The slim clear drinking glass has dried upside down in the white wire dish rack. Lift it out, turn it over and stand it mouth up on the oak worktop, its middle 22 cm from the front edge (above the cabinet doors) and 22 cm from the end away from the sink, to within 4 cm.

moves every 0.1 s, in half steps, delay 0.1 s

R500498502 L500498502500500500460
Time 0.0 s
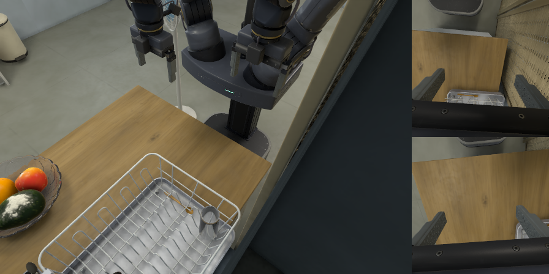C552 R468618401500600500580500440110e482538476 L534603372500600500580500440110e595538420

L497502495498498500460
L491506482498496502460
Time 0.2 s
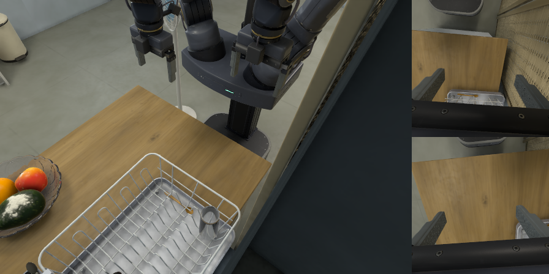C552 R468618401500600500580500440110e482538476 L534603372500600500580500440110e595538420

L480514462493492503500
L469522442487484504473
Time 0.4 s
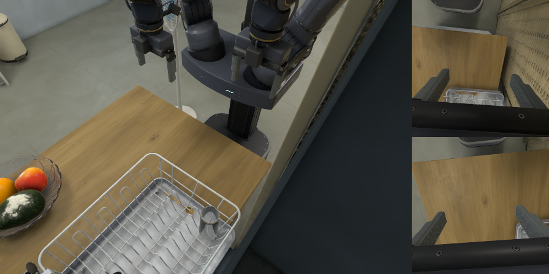C552 R468618401500600500580500440110e482538475 L532605367499600498582499442082e593538418

L461528429483478505500
L460530423481474505500
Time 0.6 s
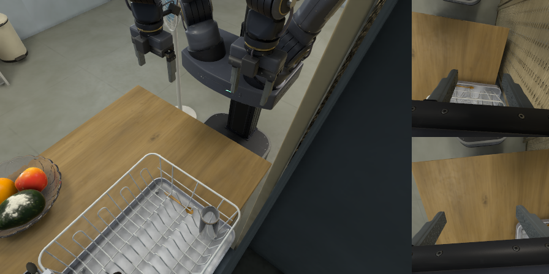C552 R468618401500600500580500440110e482538475 L528608360498600492586498449069e588538414

L460530421479472507500
L462532423477472506500
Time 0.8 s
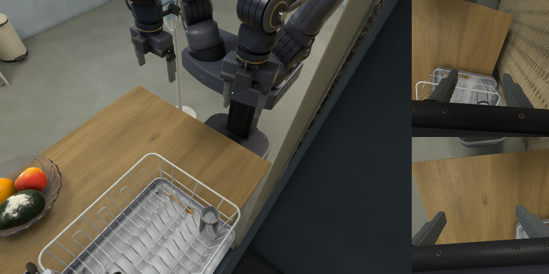C552 R468618401500600500580500440110e482538476 L523611351497599485591496458069e584539410

L462532421477472506500
L462534419476472508500
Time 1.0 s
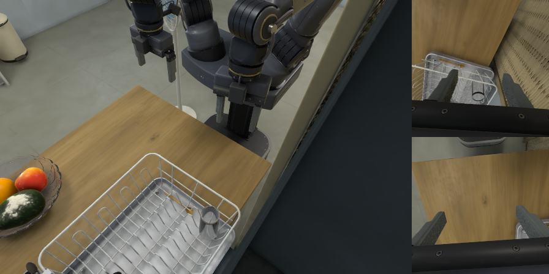C552 R468618401500600500580500440110e482538476 L519615343497597477595495468069e579540406

L462534421476472508500
L464536421477472506500
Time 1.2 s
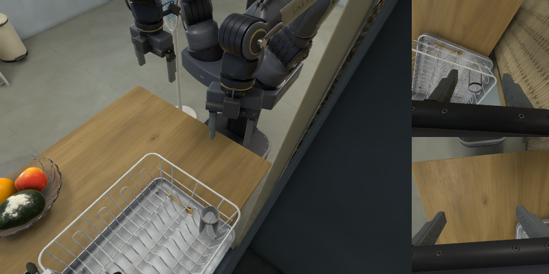C552 R468618401500600500580500440110e482538476 L516619334498595469598495479069e573542403

L466538422477472506500
L468542422476472508500
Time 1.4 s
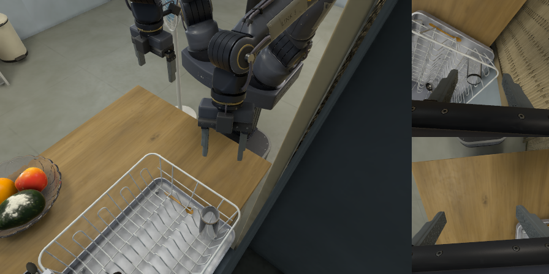C552 R468618401500600500580500440110e482538476 L513622327499593463599496486069e570543401

L473544427481476507500
L477548431483480505500
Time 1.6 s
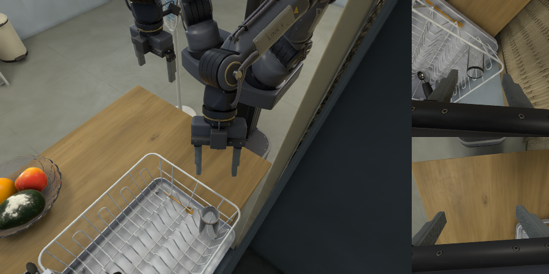C552 R468618401500600500580500440110e482538476 L509627319500590456600498497069e564546397

L484544447487486504500
L490534464
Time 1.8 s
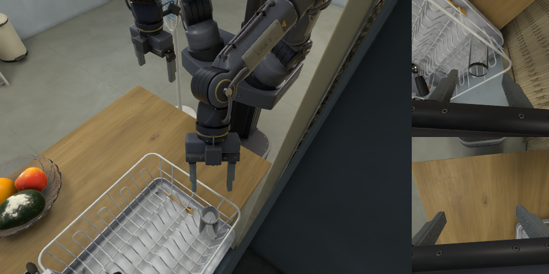C552 R468618401500600500580500440110e482538476 L507633312502587452600499503069e557550394

L497518481
hold
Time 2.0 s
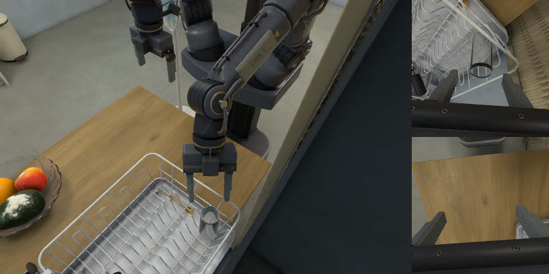C552 R468618401500600500580500440110e482538476 L506636309503587450600500505069e554552391

hold
hold
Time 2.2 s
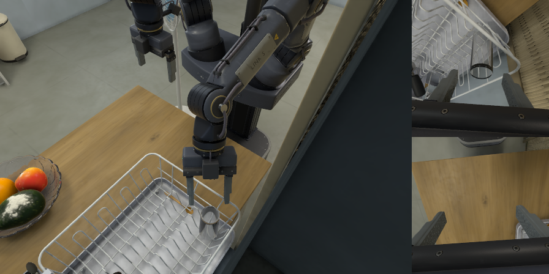C552 R468618401500600500580500440110e482538476 L506636308502587450600500505069e553553390

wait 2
L499496504
hold
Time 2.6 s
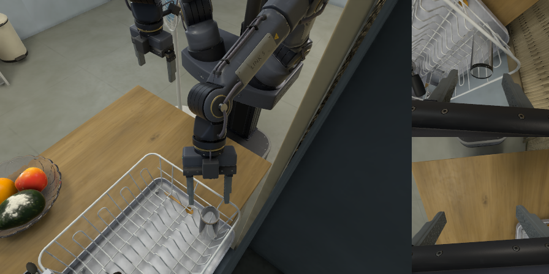C552 R468618401500600500580500440110e482538476 L506636308502587450600500505069e553553390

hold
L502498502
hold
L502502500
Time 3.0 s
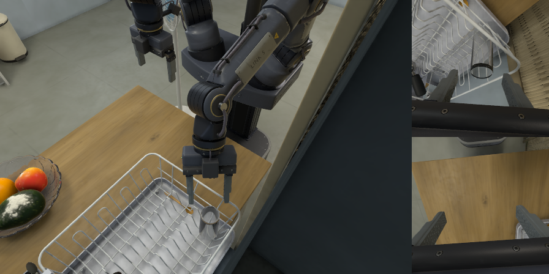C552 R468618401500600500580500440110e482538476 L506636308502587450600500505069e554553391

L503516492
L505534483
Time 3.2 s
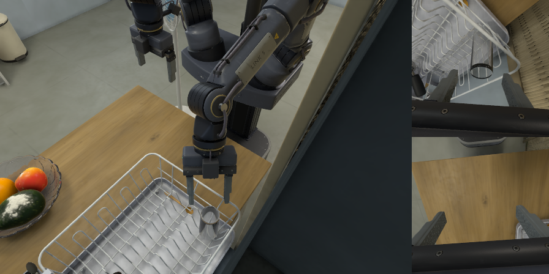C552 R468618401500600500580500440110e482538476 L506637308502587450600500505069e554553390

R502500502 L504548472
L503554468
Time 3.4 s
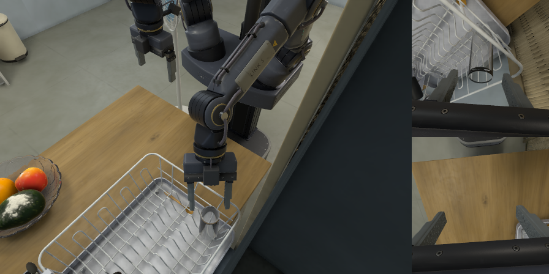C552 R468618401500600500580500440110e482538476 L507642305502587450600500505069e552556387

L502552472
L502538478
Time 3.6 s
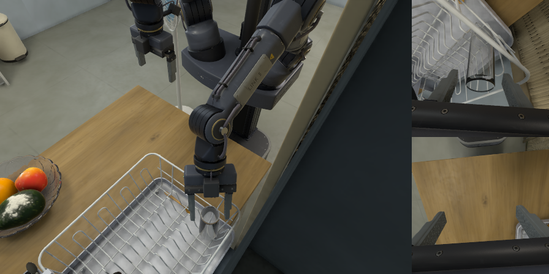C552 R468619401500600500580500440110e482538476 L507649301502587450600500505069e550560384

L502524488
L501512494
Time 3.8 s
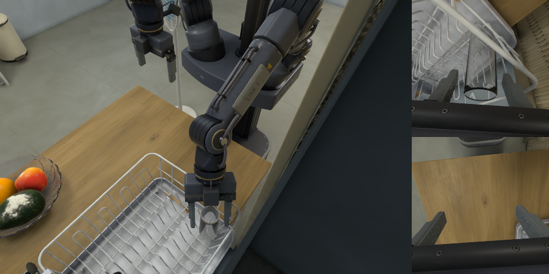C552 R468619401500600500580500440110e482538476 L507651300502587450600500505069e549562383

L500504498
L500500500
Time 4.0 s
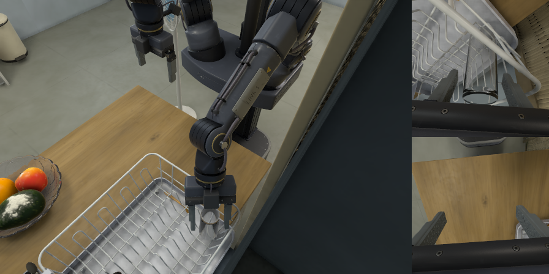C552 R468618401500600500580500440110e482538476 L507652299502587450600500505069e548563382

hold
hold
L501498504500498500460
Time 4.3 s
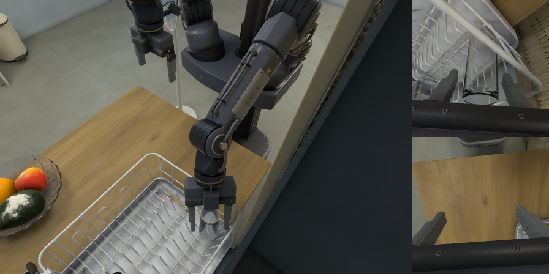C552 R468618401500600500580500440110e482538476 L507653299502587450600500505069e548563382

L502498502500498500460
L500498502500500500460
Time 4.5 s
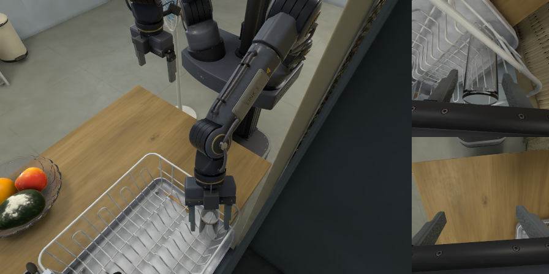C552 R468618401500600500580500440110e482538476 L507653299503587450600500505069e548563382

hold
L500498502498500500460
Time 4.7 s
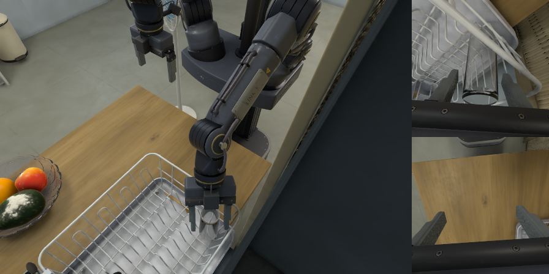C552 R468618401500600500580500440110e482538476 L507653299503587450600500505060e548563382

L502496502498500500460
R500500502498500498500 L502496502500500500490
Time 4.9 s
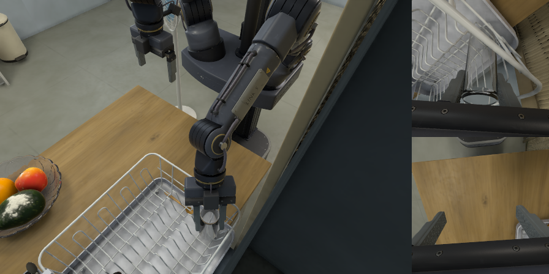C552 R468618401500600500580500440110e482538476 L507653299503587450600500505046e548563382

R496500501495504493500 L502492502500500500490
R489502502492508487500 L500486502500500500490
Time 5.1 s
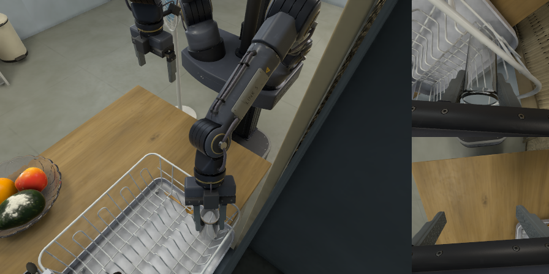C552 R468619401501600499580499440110e481538476 L507652299503587450600500505045e548563382

R484506501487512480500 L499474504
R484508499484514475500 L499462504
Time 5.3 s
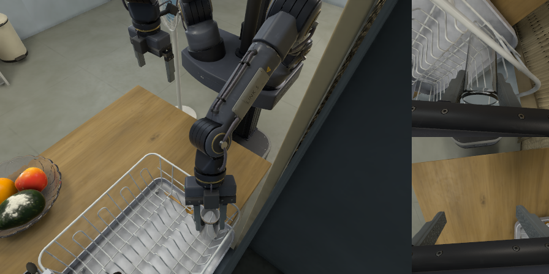C552 R467619401507600496577492437110e479538478 L507651299503587450600500505045e549562383

R484508499482516471500 L497444504
R484506499482514471500 L495434505
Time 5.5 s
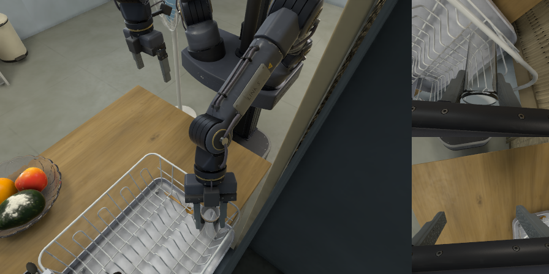C552 R465620401514599491573484434110e477538479 L507648299503587450600500505045e549561383

R482504499480514471500 L492426511502500502500
R482504499480516471500 L487422516503500505500
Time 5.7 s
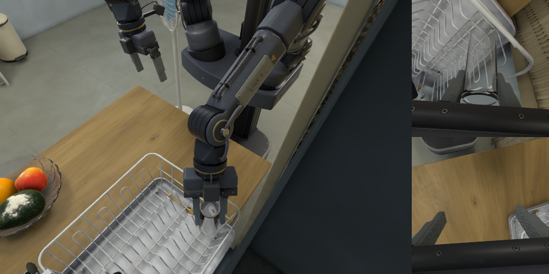C552 R464621401524596484567471432110e473538481 L507641299503587450600500505045e551559385

R482504497482516471500 L480422525507500509500
R482506497482516471500 L472428534512500516500
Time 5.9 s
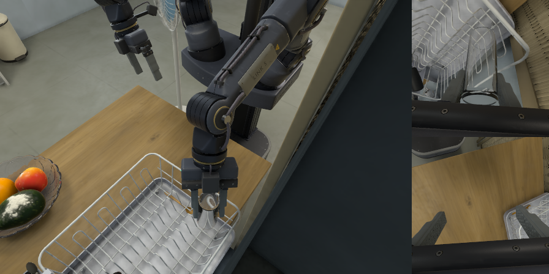C552 R461622400535590473557457430110e468539483 L505631301501588452600502505045e554555387

R482506497482516471500 L465442541517500521500
R482504497482516471500 L460456548519500523500
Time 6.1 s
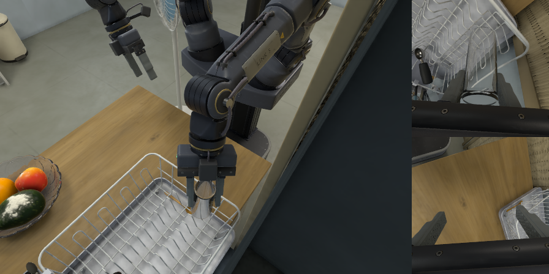C552 R460622400541585467550449430110e467540484 L502625304496589455600507505045e555554388

R483504495482516471500 L457466556518500525500
R480504497482516471500 L453476563518500525500
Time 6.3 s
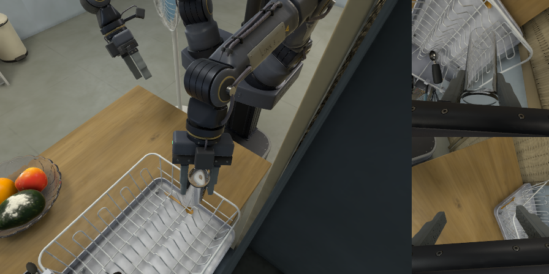C552 R457623399549576457537437432110e462542484 L497620310487592462598517506045e558552390

R481504495482514471500 L453486565518500525500
R481504495480514471500 L451494565520500526500
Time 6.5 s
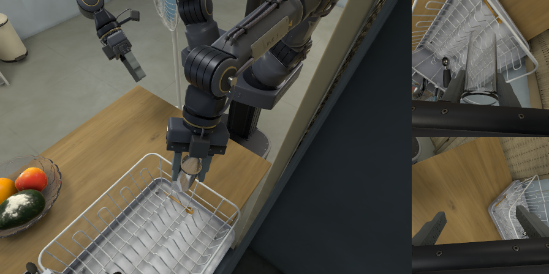C552 R455623398554567450526430434110e458543484 L492618317478592469596525508045e560551391

R483504495480516471500 L453498565520500526500e521498497
R481504495482516471500 L453500567518500525500
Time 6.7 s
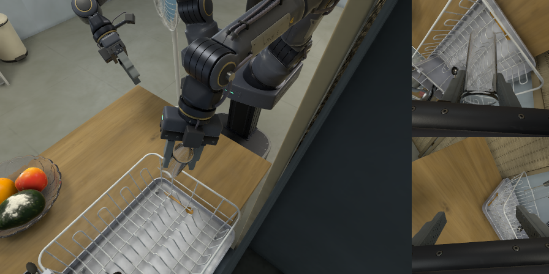C552 R453624398558560444518424437110e456544484 L488617322472592474594532509045e561551391

R481502493482516471500 L455502568518500525500
R479504493482516471500 L453504567520500526500
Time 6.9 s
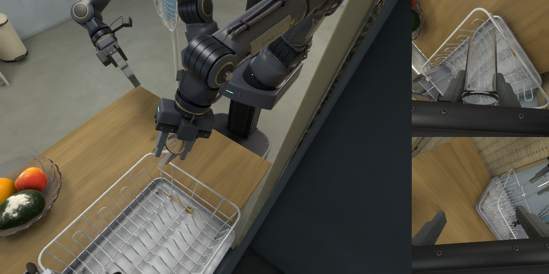C552 R450624397560547436503418443110e451548483 L481618331461590481590542513045e564550391

R479506493482516471500 L455506568520500526500
R481506491482516471500 L457506566518500525500
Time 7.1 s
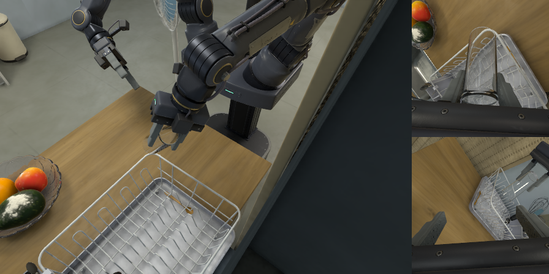C552 R449625396561539431493416447110e449549483 L477618336455588486587547515045e565550391

R483506489482516471500 L459508566518500525500
R484506487482516471500e463538478 L457508566518500525500
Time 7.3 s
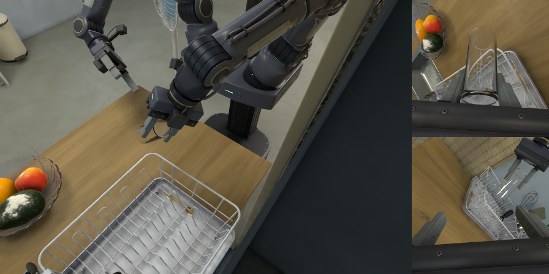C552 R446626394560525424478414455110e442554481 L471620345445583494581555520045e567550391

R484506483482514471500 L457508566518502525500
R489508482480516471500 L457510568520502526500
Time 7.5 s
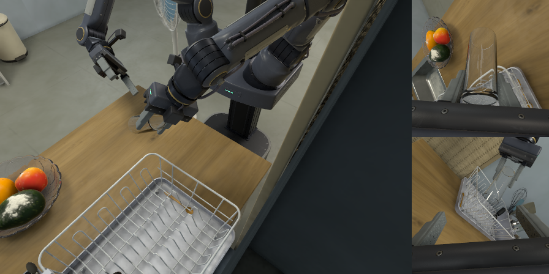C552 R444626393558516420469414460110e441556480 L468620350439580497577559523045e567550391

R493506481480516471500 L459510566517500523500
R499504482482514473500 L462508561513500518500
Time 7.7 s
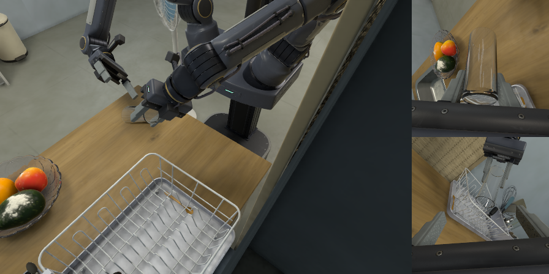C552 R443628391553501415455416471110e435563477 L461622359431572505570566528045e568551388

R503504484487512480500 L472508548508500511500
R502504486490510484500 L483506532505500507500
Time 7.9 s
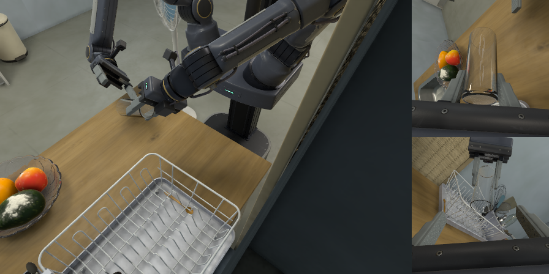C552 R442628389550493414447418476110e433565476 L458623364427568507567568530045e568552387

L493500517
hold
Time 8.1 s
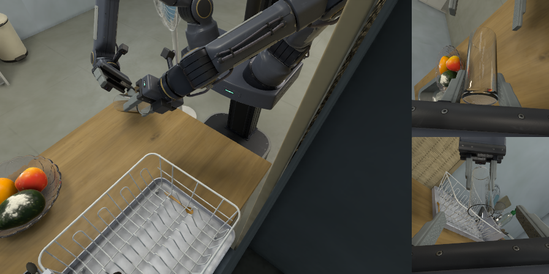C552 R442629387546487412442421481110e431568475 L456624368425566508565569532045e567553387

hold
hold
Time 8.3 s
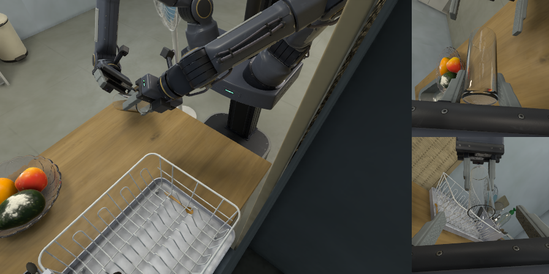C552 R443629387545486412441421482110e431569475 L456624368425566508565569532045e567553387

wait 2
R504498503 L504498501
hold
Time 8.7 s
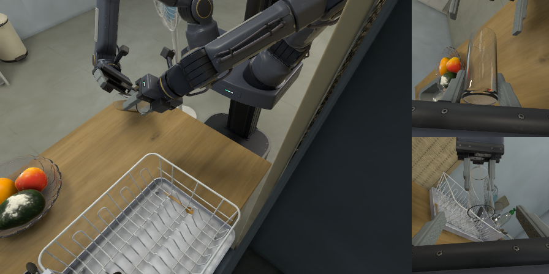C552 R443629387545486412441421482110e431569475 L456624368425566508565569532045e567553387

hold
R504496499500500500462
R512494486
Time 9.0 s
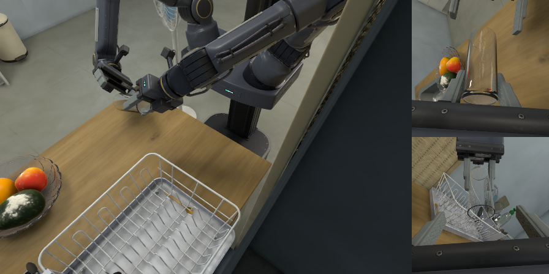C552 R443629387545486412441421482110e431569475 L456624368425566508565569532045e567553387

R521490469
R528488454
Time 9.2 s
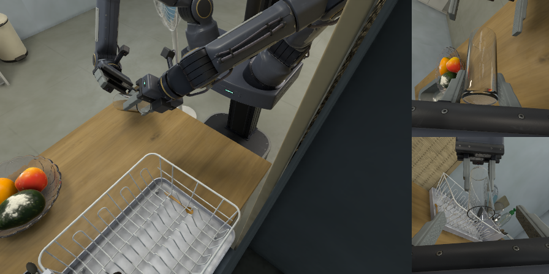C552 R444628385545486412441422482097e432568473 L456624368425566508565569532045e567553387

R531488446 L502498500
R528490452
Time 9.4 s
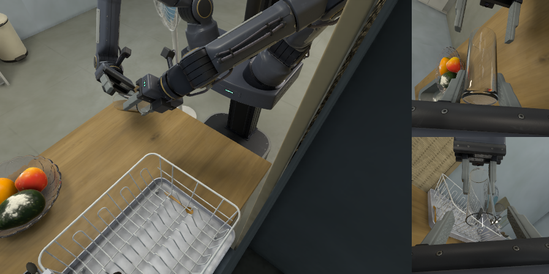C552 R446627381545486412441421482075e433569472 L456624368425566508565569532045e567553387

R522492461
R516494474
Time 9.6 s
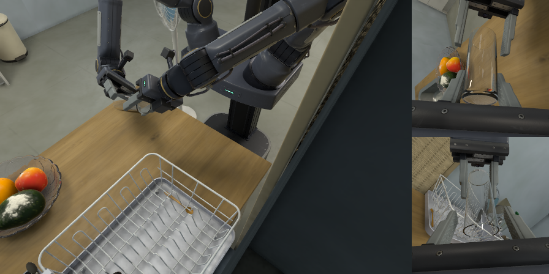C552 R450626374545486412441421482072e434569468 L456624368425566508565569532045e567553387

R510496485
hold
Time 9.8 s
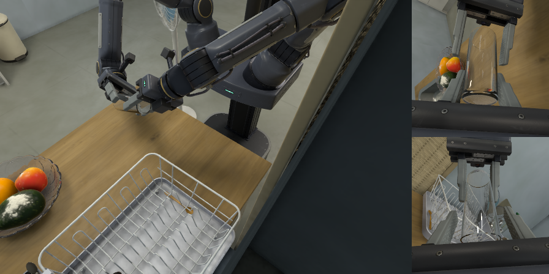C552 R451626372545486412441421482072e434569467 L456624368425566508565569532045e567553387

hold
hold
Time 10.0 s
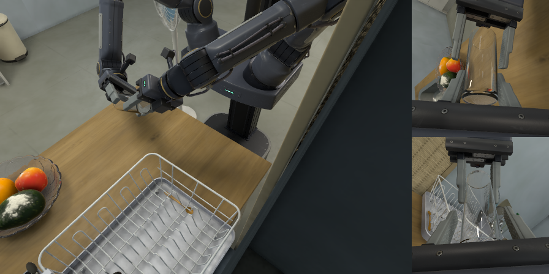C552 R451625371545486412441421482072e435569467 L456624368425566508565569532045e567553387

hold
R502498500500500500460
R502498500500500500460
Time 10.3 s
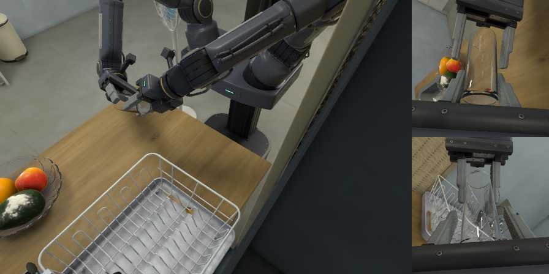C552 R451625371545486412441422482072e435569467 L456624368425566508565569532045e567553387

R502498502500500500460
R502498502500500500460
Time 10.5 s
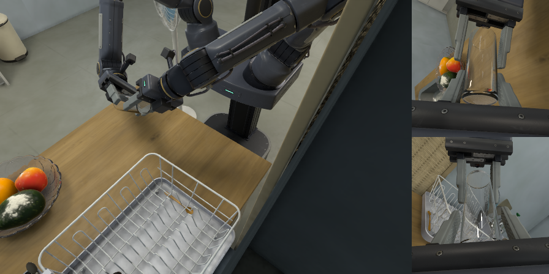C552 R452625371545486412441422482049e435569467 L456624368425566508565569532045e567553387

R502498502500500500460
R502498502500500500490
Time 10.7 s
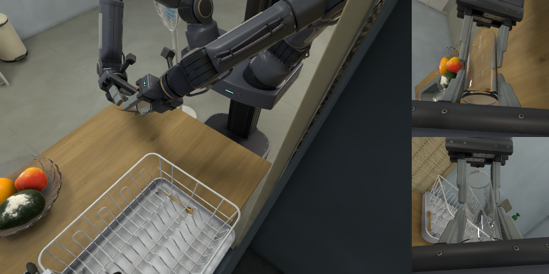C552 R452625371545486412441422482049e435569467 L456624368425566508565569532045e567553387

R502498502500500500490
R502498502500500500490
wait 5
L502498500500500500530
hold
hold
hold
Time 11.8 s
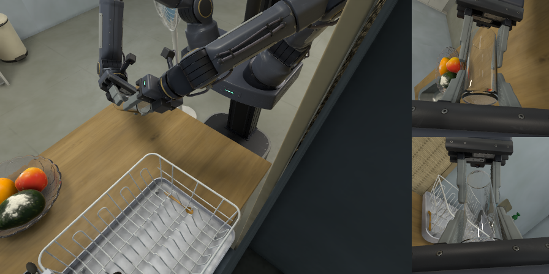C552 R452625371545486412441422482049e435569467 L456624368425566509565569532045e567553387

hold
R500498500
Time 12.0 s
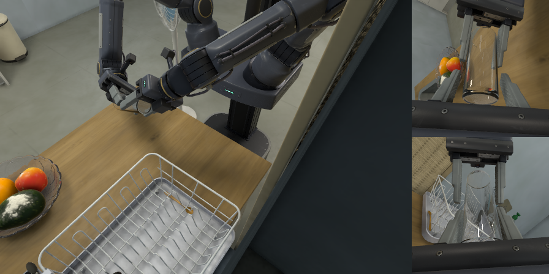C552 R452625371545486412441422482049e435569467 L456624368425566509565569532070e567553387

hold
hold
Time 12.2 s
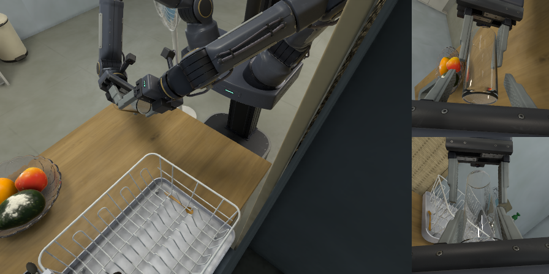C552 R451625371545486412441422482049e435569467 L456624368425566508565569532075e567553387

R497502506500500502500 L506494501
R488506514501500506500 L516486499
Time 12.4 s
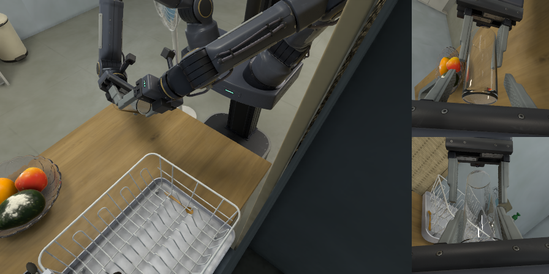C552 R451626371545486412441421482049e434569467 L456623368425566509565569532075e568553387

R480510521504498515500 L531476495
R476514522506494523500 L548462492496500497500
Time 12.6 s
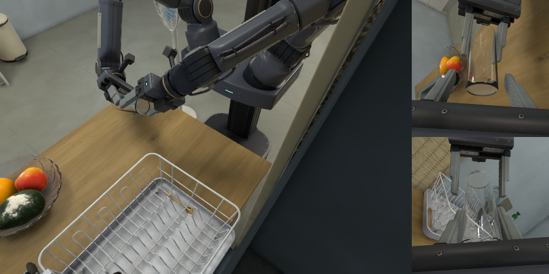C552 R449627373546490412445419480049e434569468 L459621367425566508565569532075e570551388

R478516521507492532500 L557456487493500491500
R483512518508490536500e518480501 L555462485488500484500
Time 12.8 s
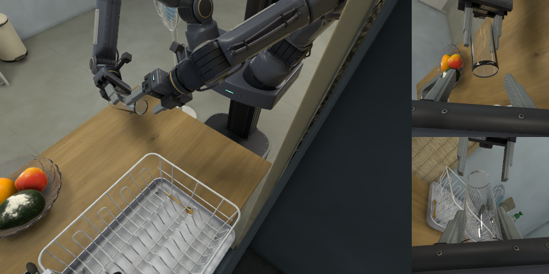C552 R446629376550497413455414477049e435567469 L465617366427568507567568530075e575548392

R485512516510490538500 L551466484485500479500
R488510514510490538500 L549468486481502477500
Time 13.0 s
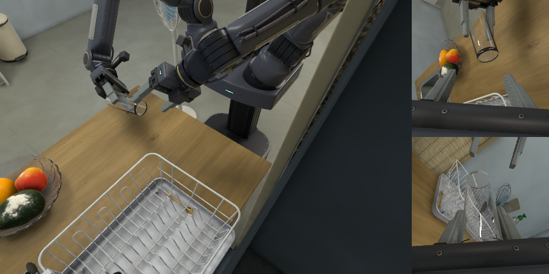C552 R445630377552505415465410473049e436566469 L469614364431572504570566528075e576547394

R490510513510492536500 L547470483482500475500
R492508509508492536500 L545474483482500475500
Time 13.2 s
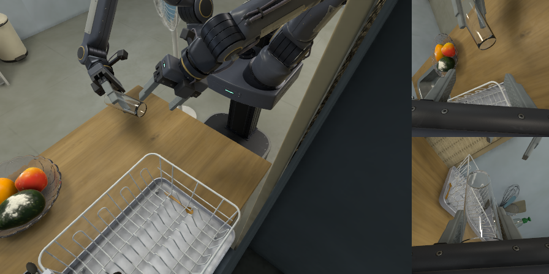C552 R444632378554516417479407469049e439563470 L474611362437578499576561523075e577544399

R495508507508490538500 L539476486485500479500
R497508506510490538500 L530482491490500486500
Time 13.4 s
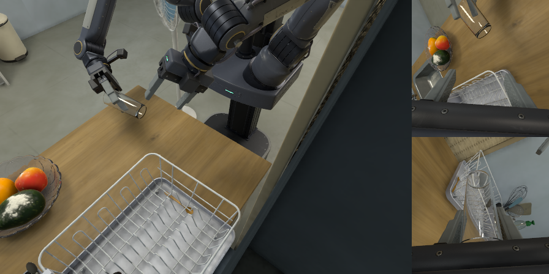C552 R443633379553528420496407464049e442559470 L480608360446584493582554519075e578542403

R497508506510490538500 L517486493493500493500
R499508504510492536500 L509494497
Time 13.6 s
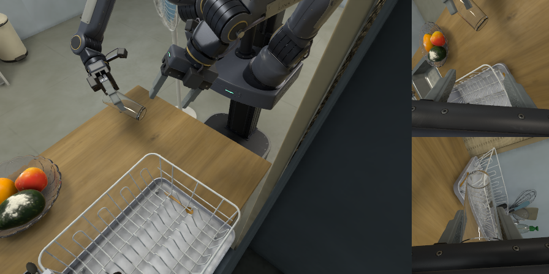C552 R442634379552536423507408462049e444558470 L481607359448585492583553518075e578542404

R500510502510492536500
R502510502510490536500
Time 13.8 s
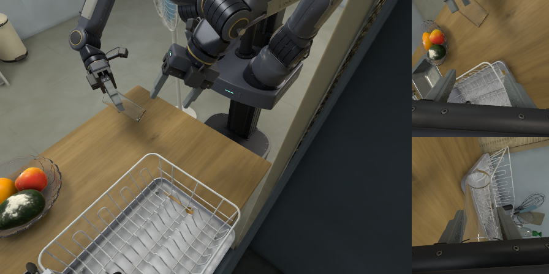C552 R442635380549546426521411458049e446556471 L482606359449585491583552517075e578541404

R502510500508490538500
R502512498508490538500
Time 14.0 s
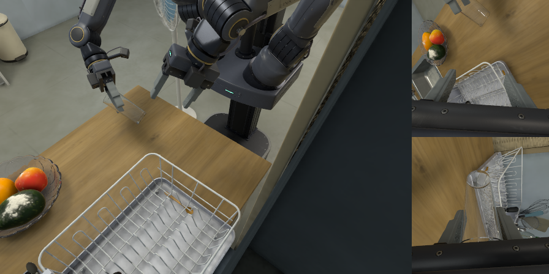C552 R442636380545555430534417456049e449553470 L482606359449585491583552517075e578541404

R504514499510492538500
R504514499510492536500e539484484
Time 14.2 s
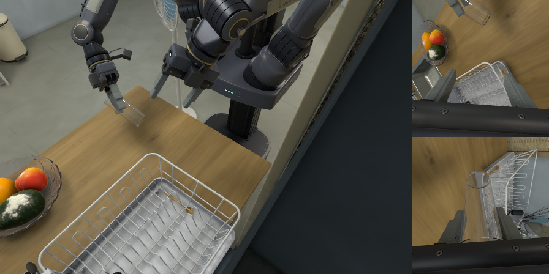C552 R442638379539563433547424455049e452552470 L482606359449585491583552517075e578541404

R504514499510490538500
R505516497510490538500
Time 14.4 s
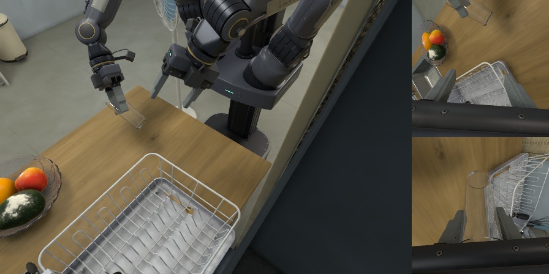C552 R442640379532571437558433454049e457550468 L482606359449585491583552517075e578541404

R505520497510490538500
R505522497508492536500
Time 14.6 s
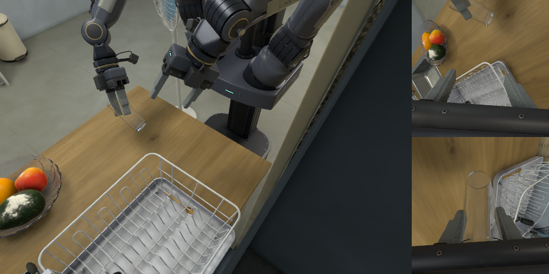C552 R443642378521578441571447455049e463548466 L482606359449585491583552517075e578541404

R505522497508492536500
R504522499510490536500
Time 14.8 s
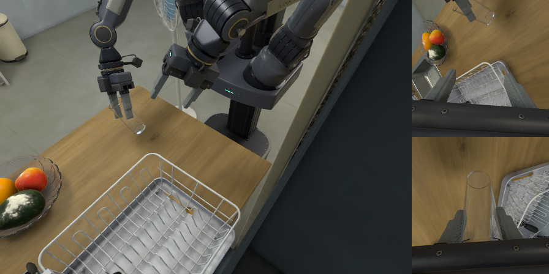C552 R443644378515581444577455455049e464548465 L482606359449585491583552517075e578541404

R502526498510490538500
R502528498510492538500
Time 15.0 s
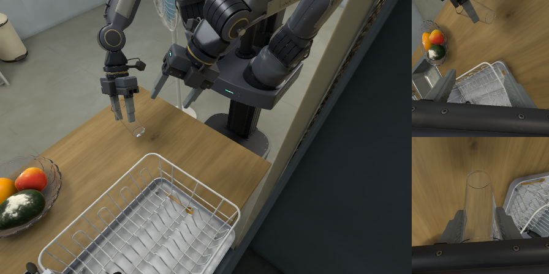C552 R443647377506585447584468457049e469547462 L482606359449585491583552517075e578541404

R502532498510492536500
R500534498508492536500
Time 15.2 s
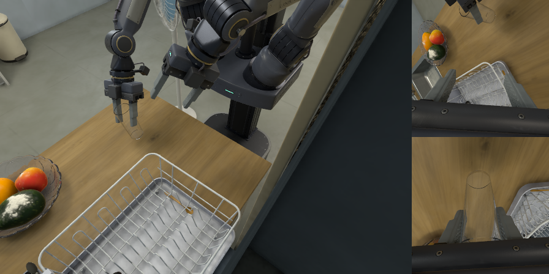C552 R443651377493587451590484459049e477548456 L482606359449585491583552517075e578541404

R500538500507492530500
R500536502503496517500
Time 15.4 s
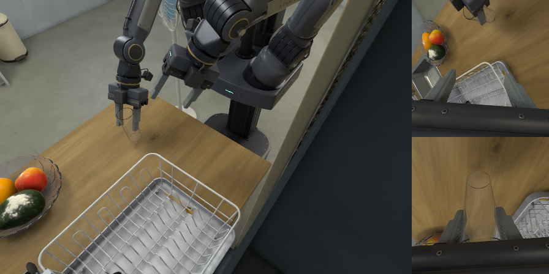C552 R443655377486587453592494461049e480549454 L482606359448585491583552517075e578541404

R500532502501498508500
R500524502
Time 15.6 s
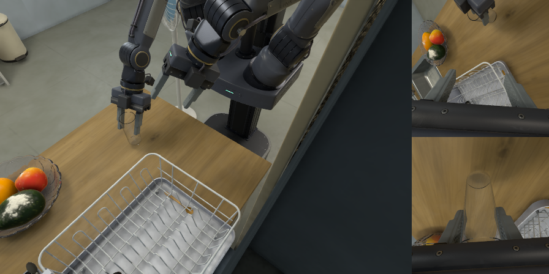C552 R443659377481587453593500462049e482551450 L482606359448585491583552517075e578541404

R502516502
R502510502
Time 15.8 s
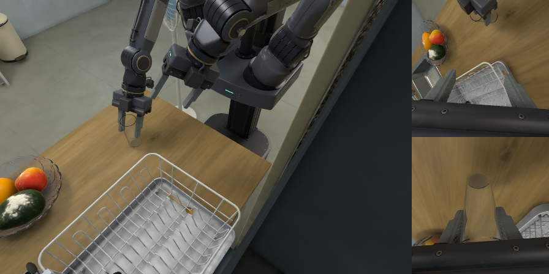C552 R443661376481586453593500463049e481552449 L482606359448585491583552517075e578541404

R501510504
hold
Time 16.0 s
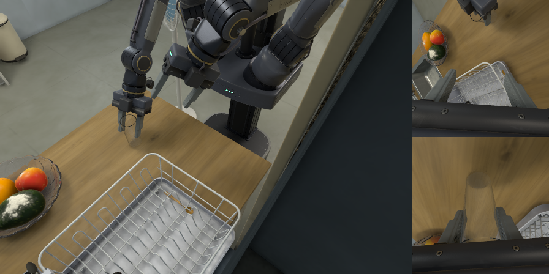C552 R443661376481586453593500463049e481552449 L482606359448585491583552517075e578541404

hold
hold
hold
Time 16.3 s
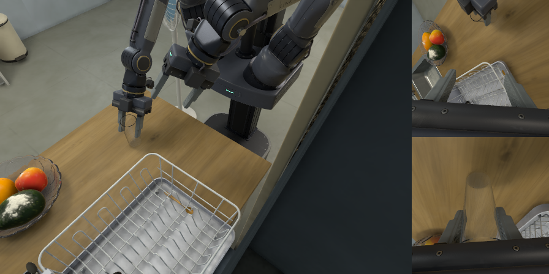C552 R443661376481586453593500463049e481552449 L482606359448585491583552517075e578541404

hold
L499498504
L497498504
hold
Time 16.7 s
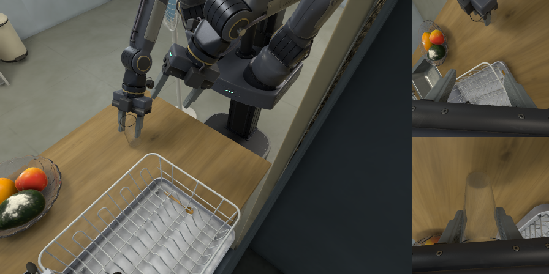C552 R443661376481586453593500463049e481552449 L482606359448585491583552517075e578541404

hold
hold
R501510504502500500536
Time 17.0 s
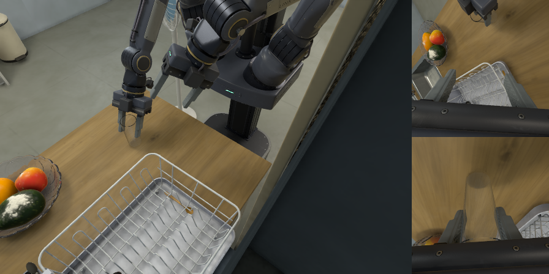C552 R443661376481586453593500463049e481552449 L482606359448585491583552517075e578541404

hold
hold
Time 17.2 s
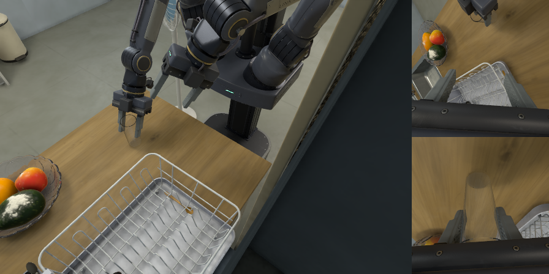C552 R443661376481586453593500463049e481552449 L482606359448585491583552517075e578541404

hold
hold
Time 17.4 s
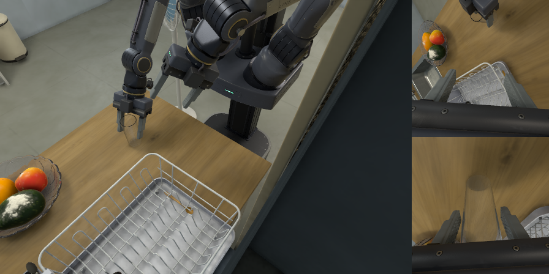C552 R443663377481587454593500463069e481553449 L481606359449585491583552517075e578541404

hold
hold
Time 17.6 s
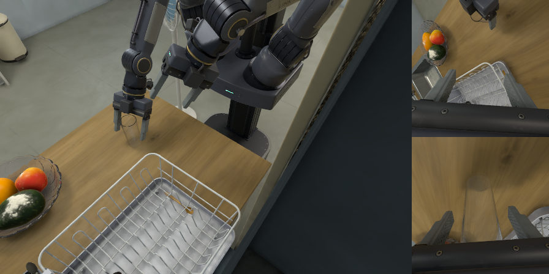C552 R443663377481587454593500463085e481553449 L481606359448585491583552517075e578541404

hold
R501492504
R504480511
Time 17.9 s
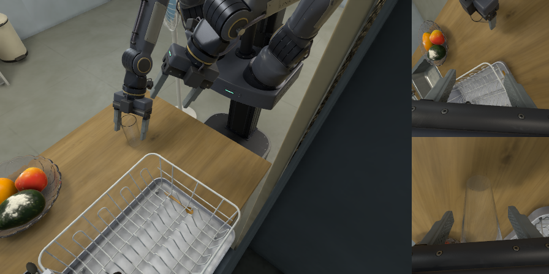C552 R443662377481587454593500463085e481552449 L481606359448585491583552517075e578541404

R507462519
R512442528
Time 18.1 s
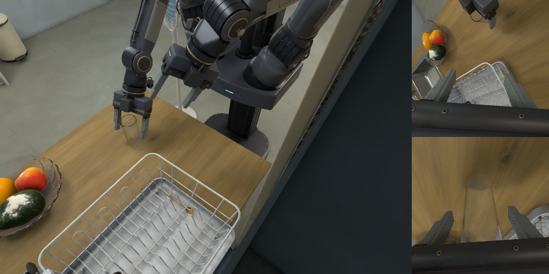C552 R444661377481587454593500463085e482552450 L481606359448585491583552517075e578541404

R513426534
R514418537e543460558
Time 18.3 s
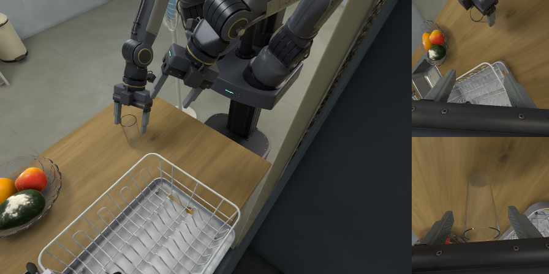C552 R445655380481587454593500463085e485548454 L481606359448585491583552517075e578541404

R513418534e544466556
R513420531
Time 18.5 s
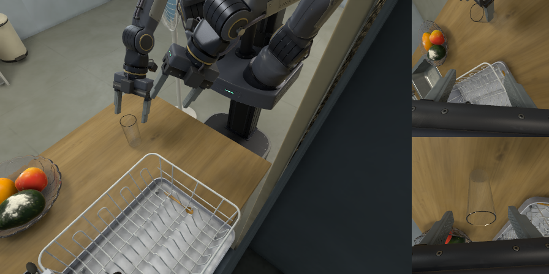C552 R446646384481586453593500463085e489543461 L482606359448585491583552517075e578541404

R510432526
R505450517
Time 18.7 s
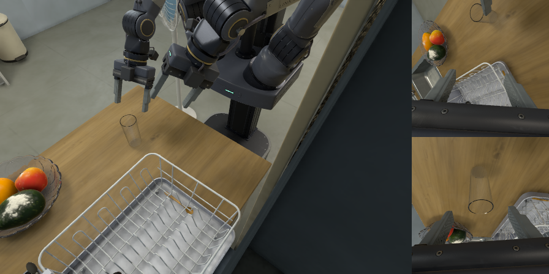C552 R448636388481586453593500463085e494539470 L482606359448585491583552517075e578541404

R503472509
R501488504
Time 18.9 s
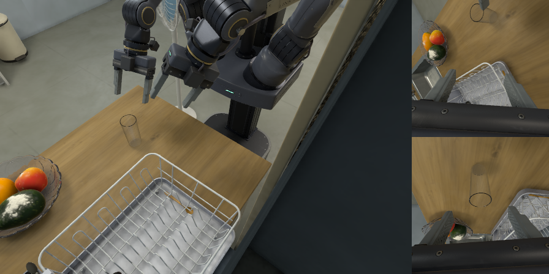C552 R448632389481586454593500463085e495538471 L482606359448585491583552517075e578541404

hold
hold
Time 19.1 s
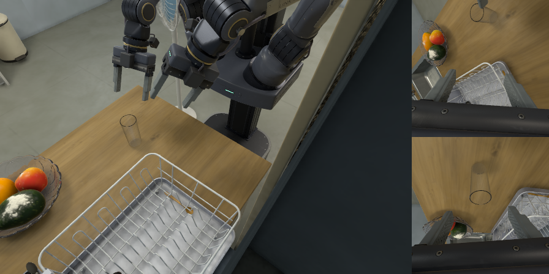C552 R448631389481587454593500462085e495538472 L481606359448585491583552517075e578541404

hold
hold
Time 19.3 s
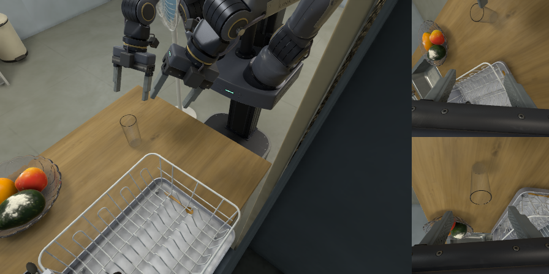C552 R448631389481587454593500462085e495538472 L481606359448585491583552517075e578541404

hold
hold
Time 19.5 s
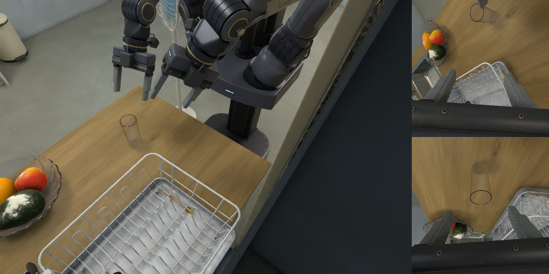C552 R448631389481587454593500462085e496538472 L481606359448585491583552517075e578541404

hold
hold
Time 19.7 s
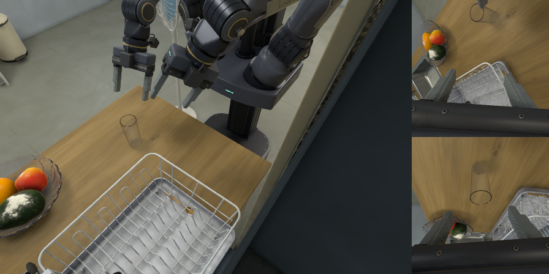C552 R448631389481587454593500462085e496538472 L481606359448585491583552517075e578541404

hold
hold
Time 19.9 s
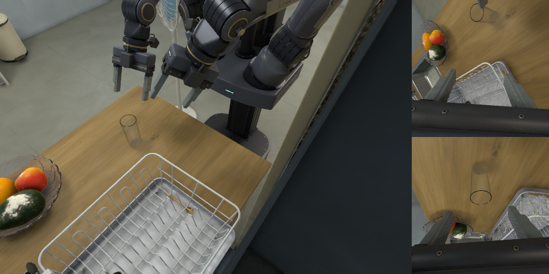C552 R448631389481587454593500463085e496538472 L481606359448585491583552517075e578541404

done
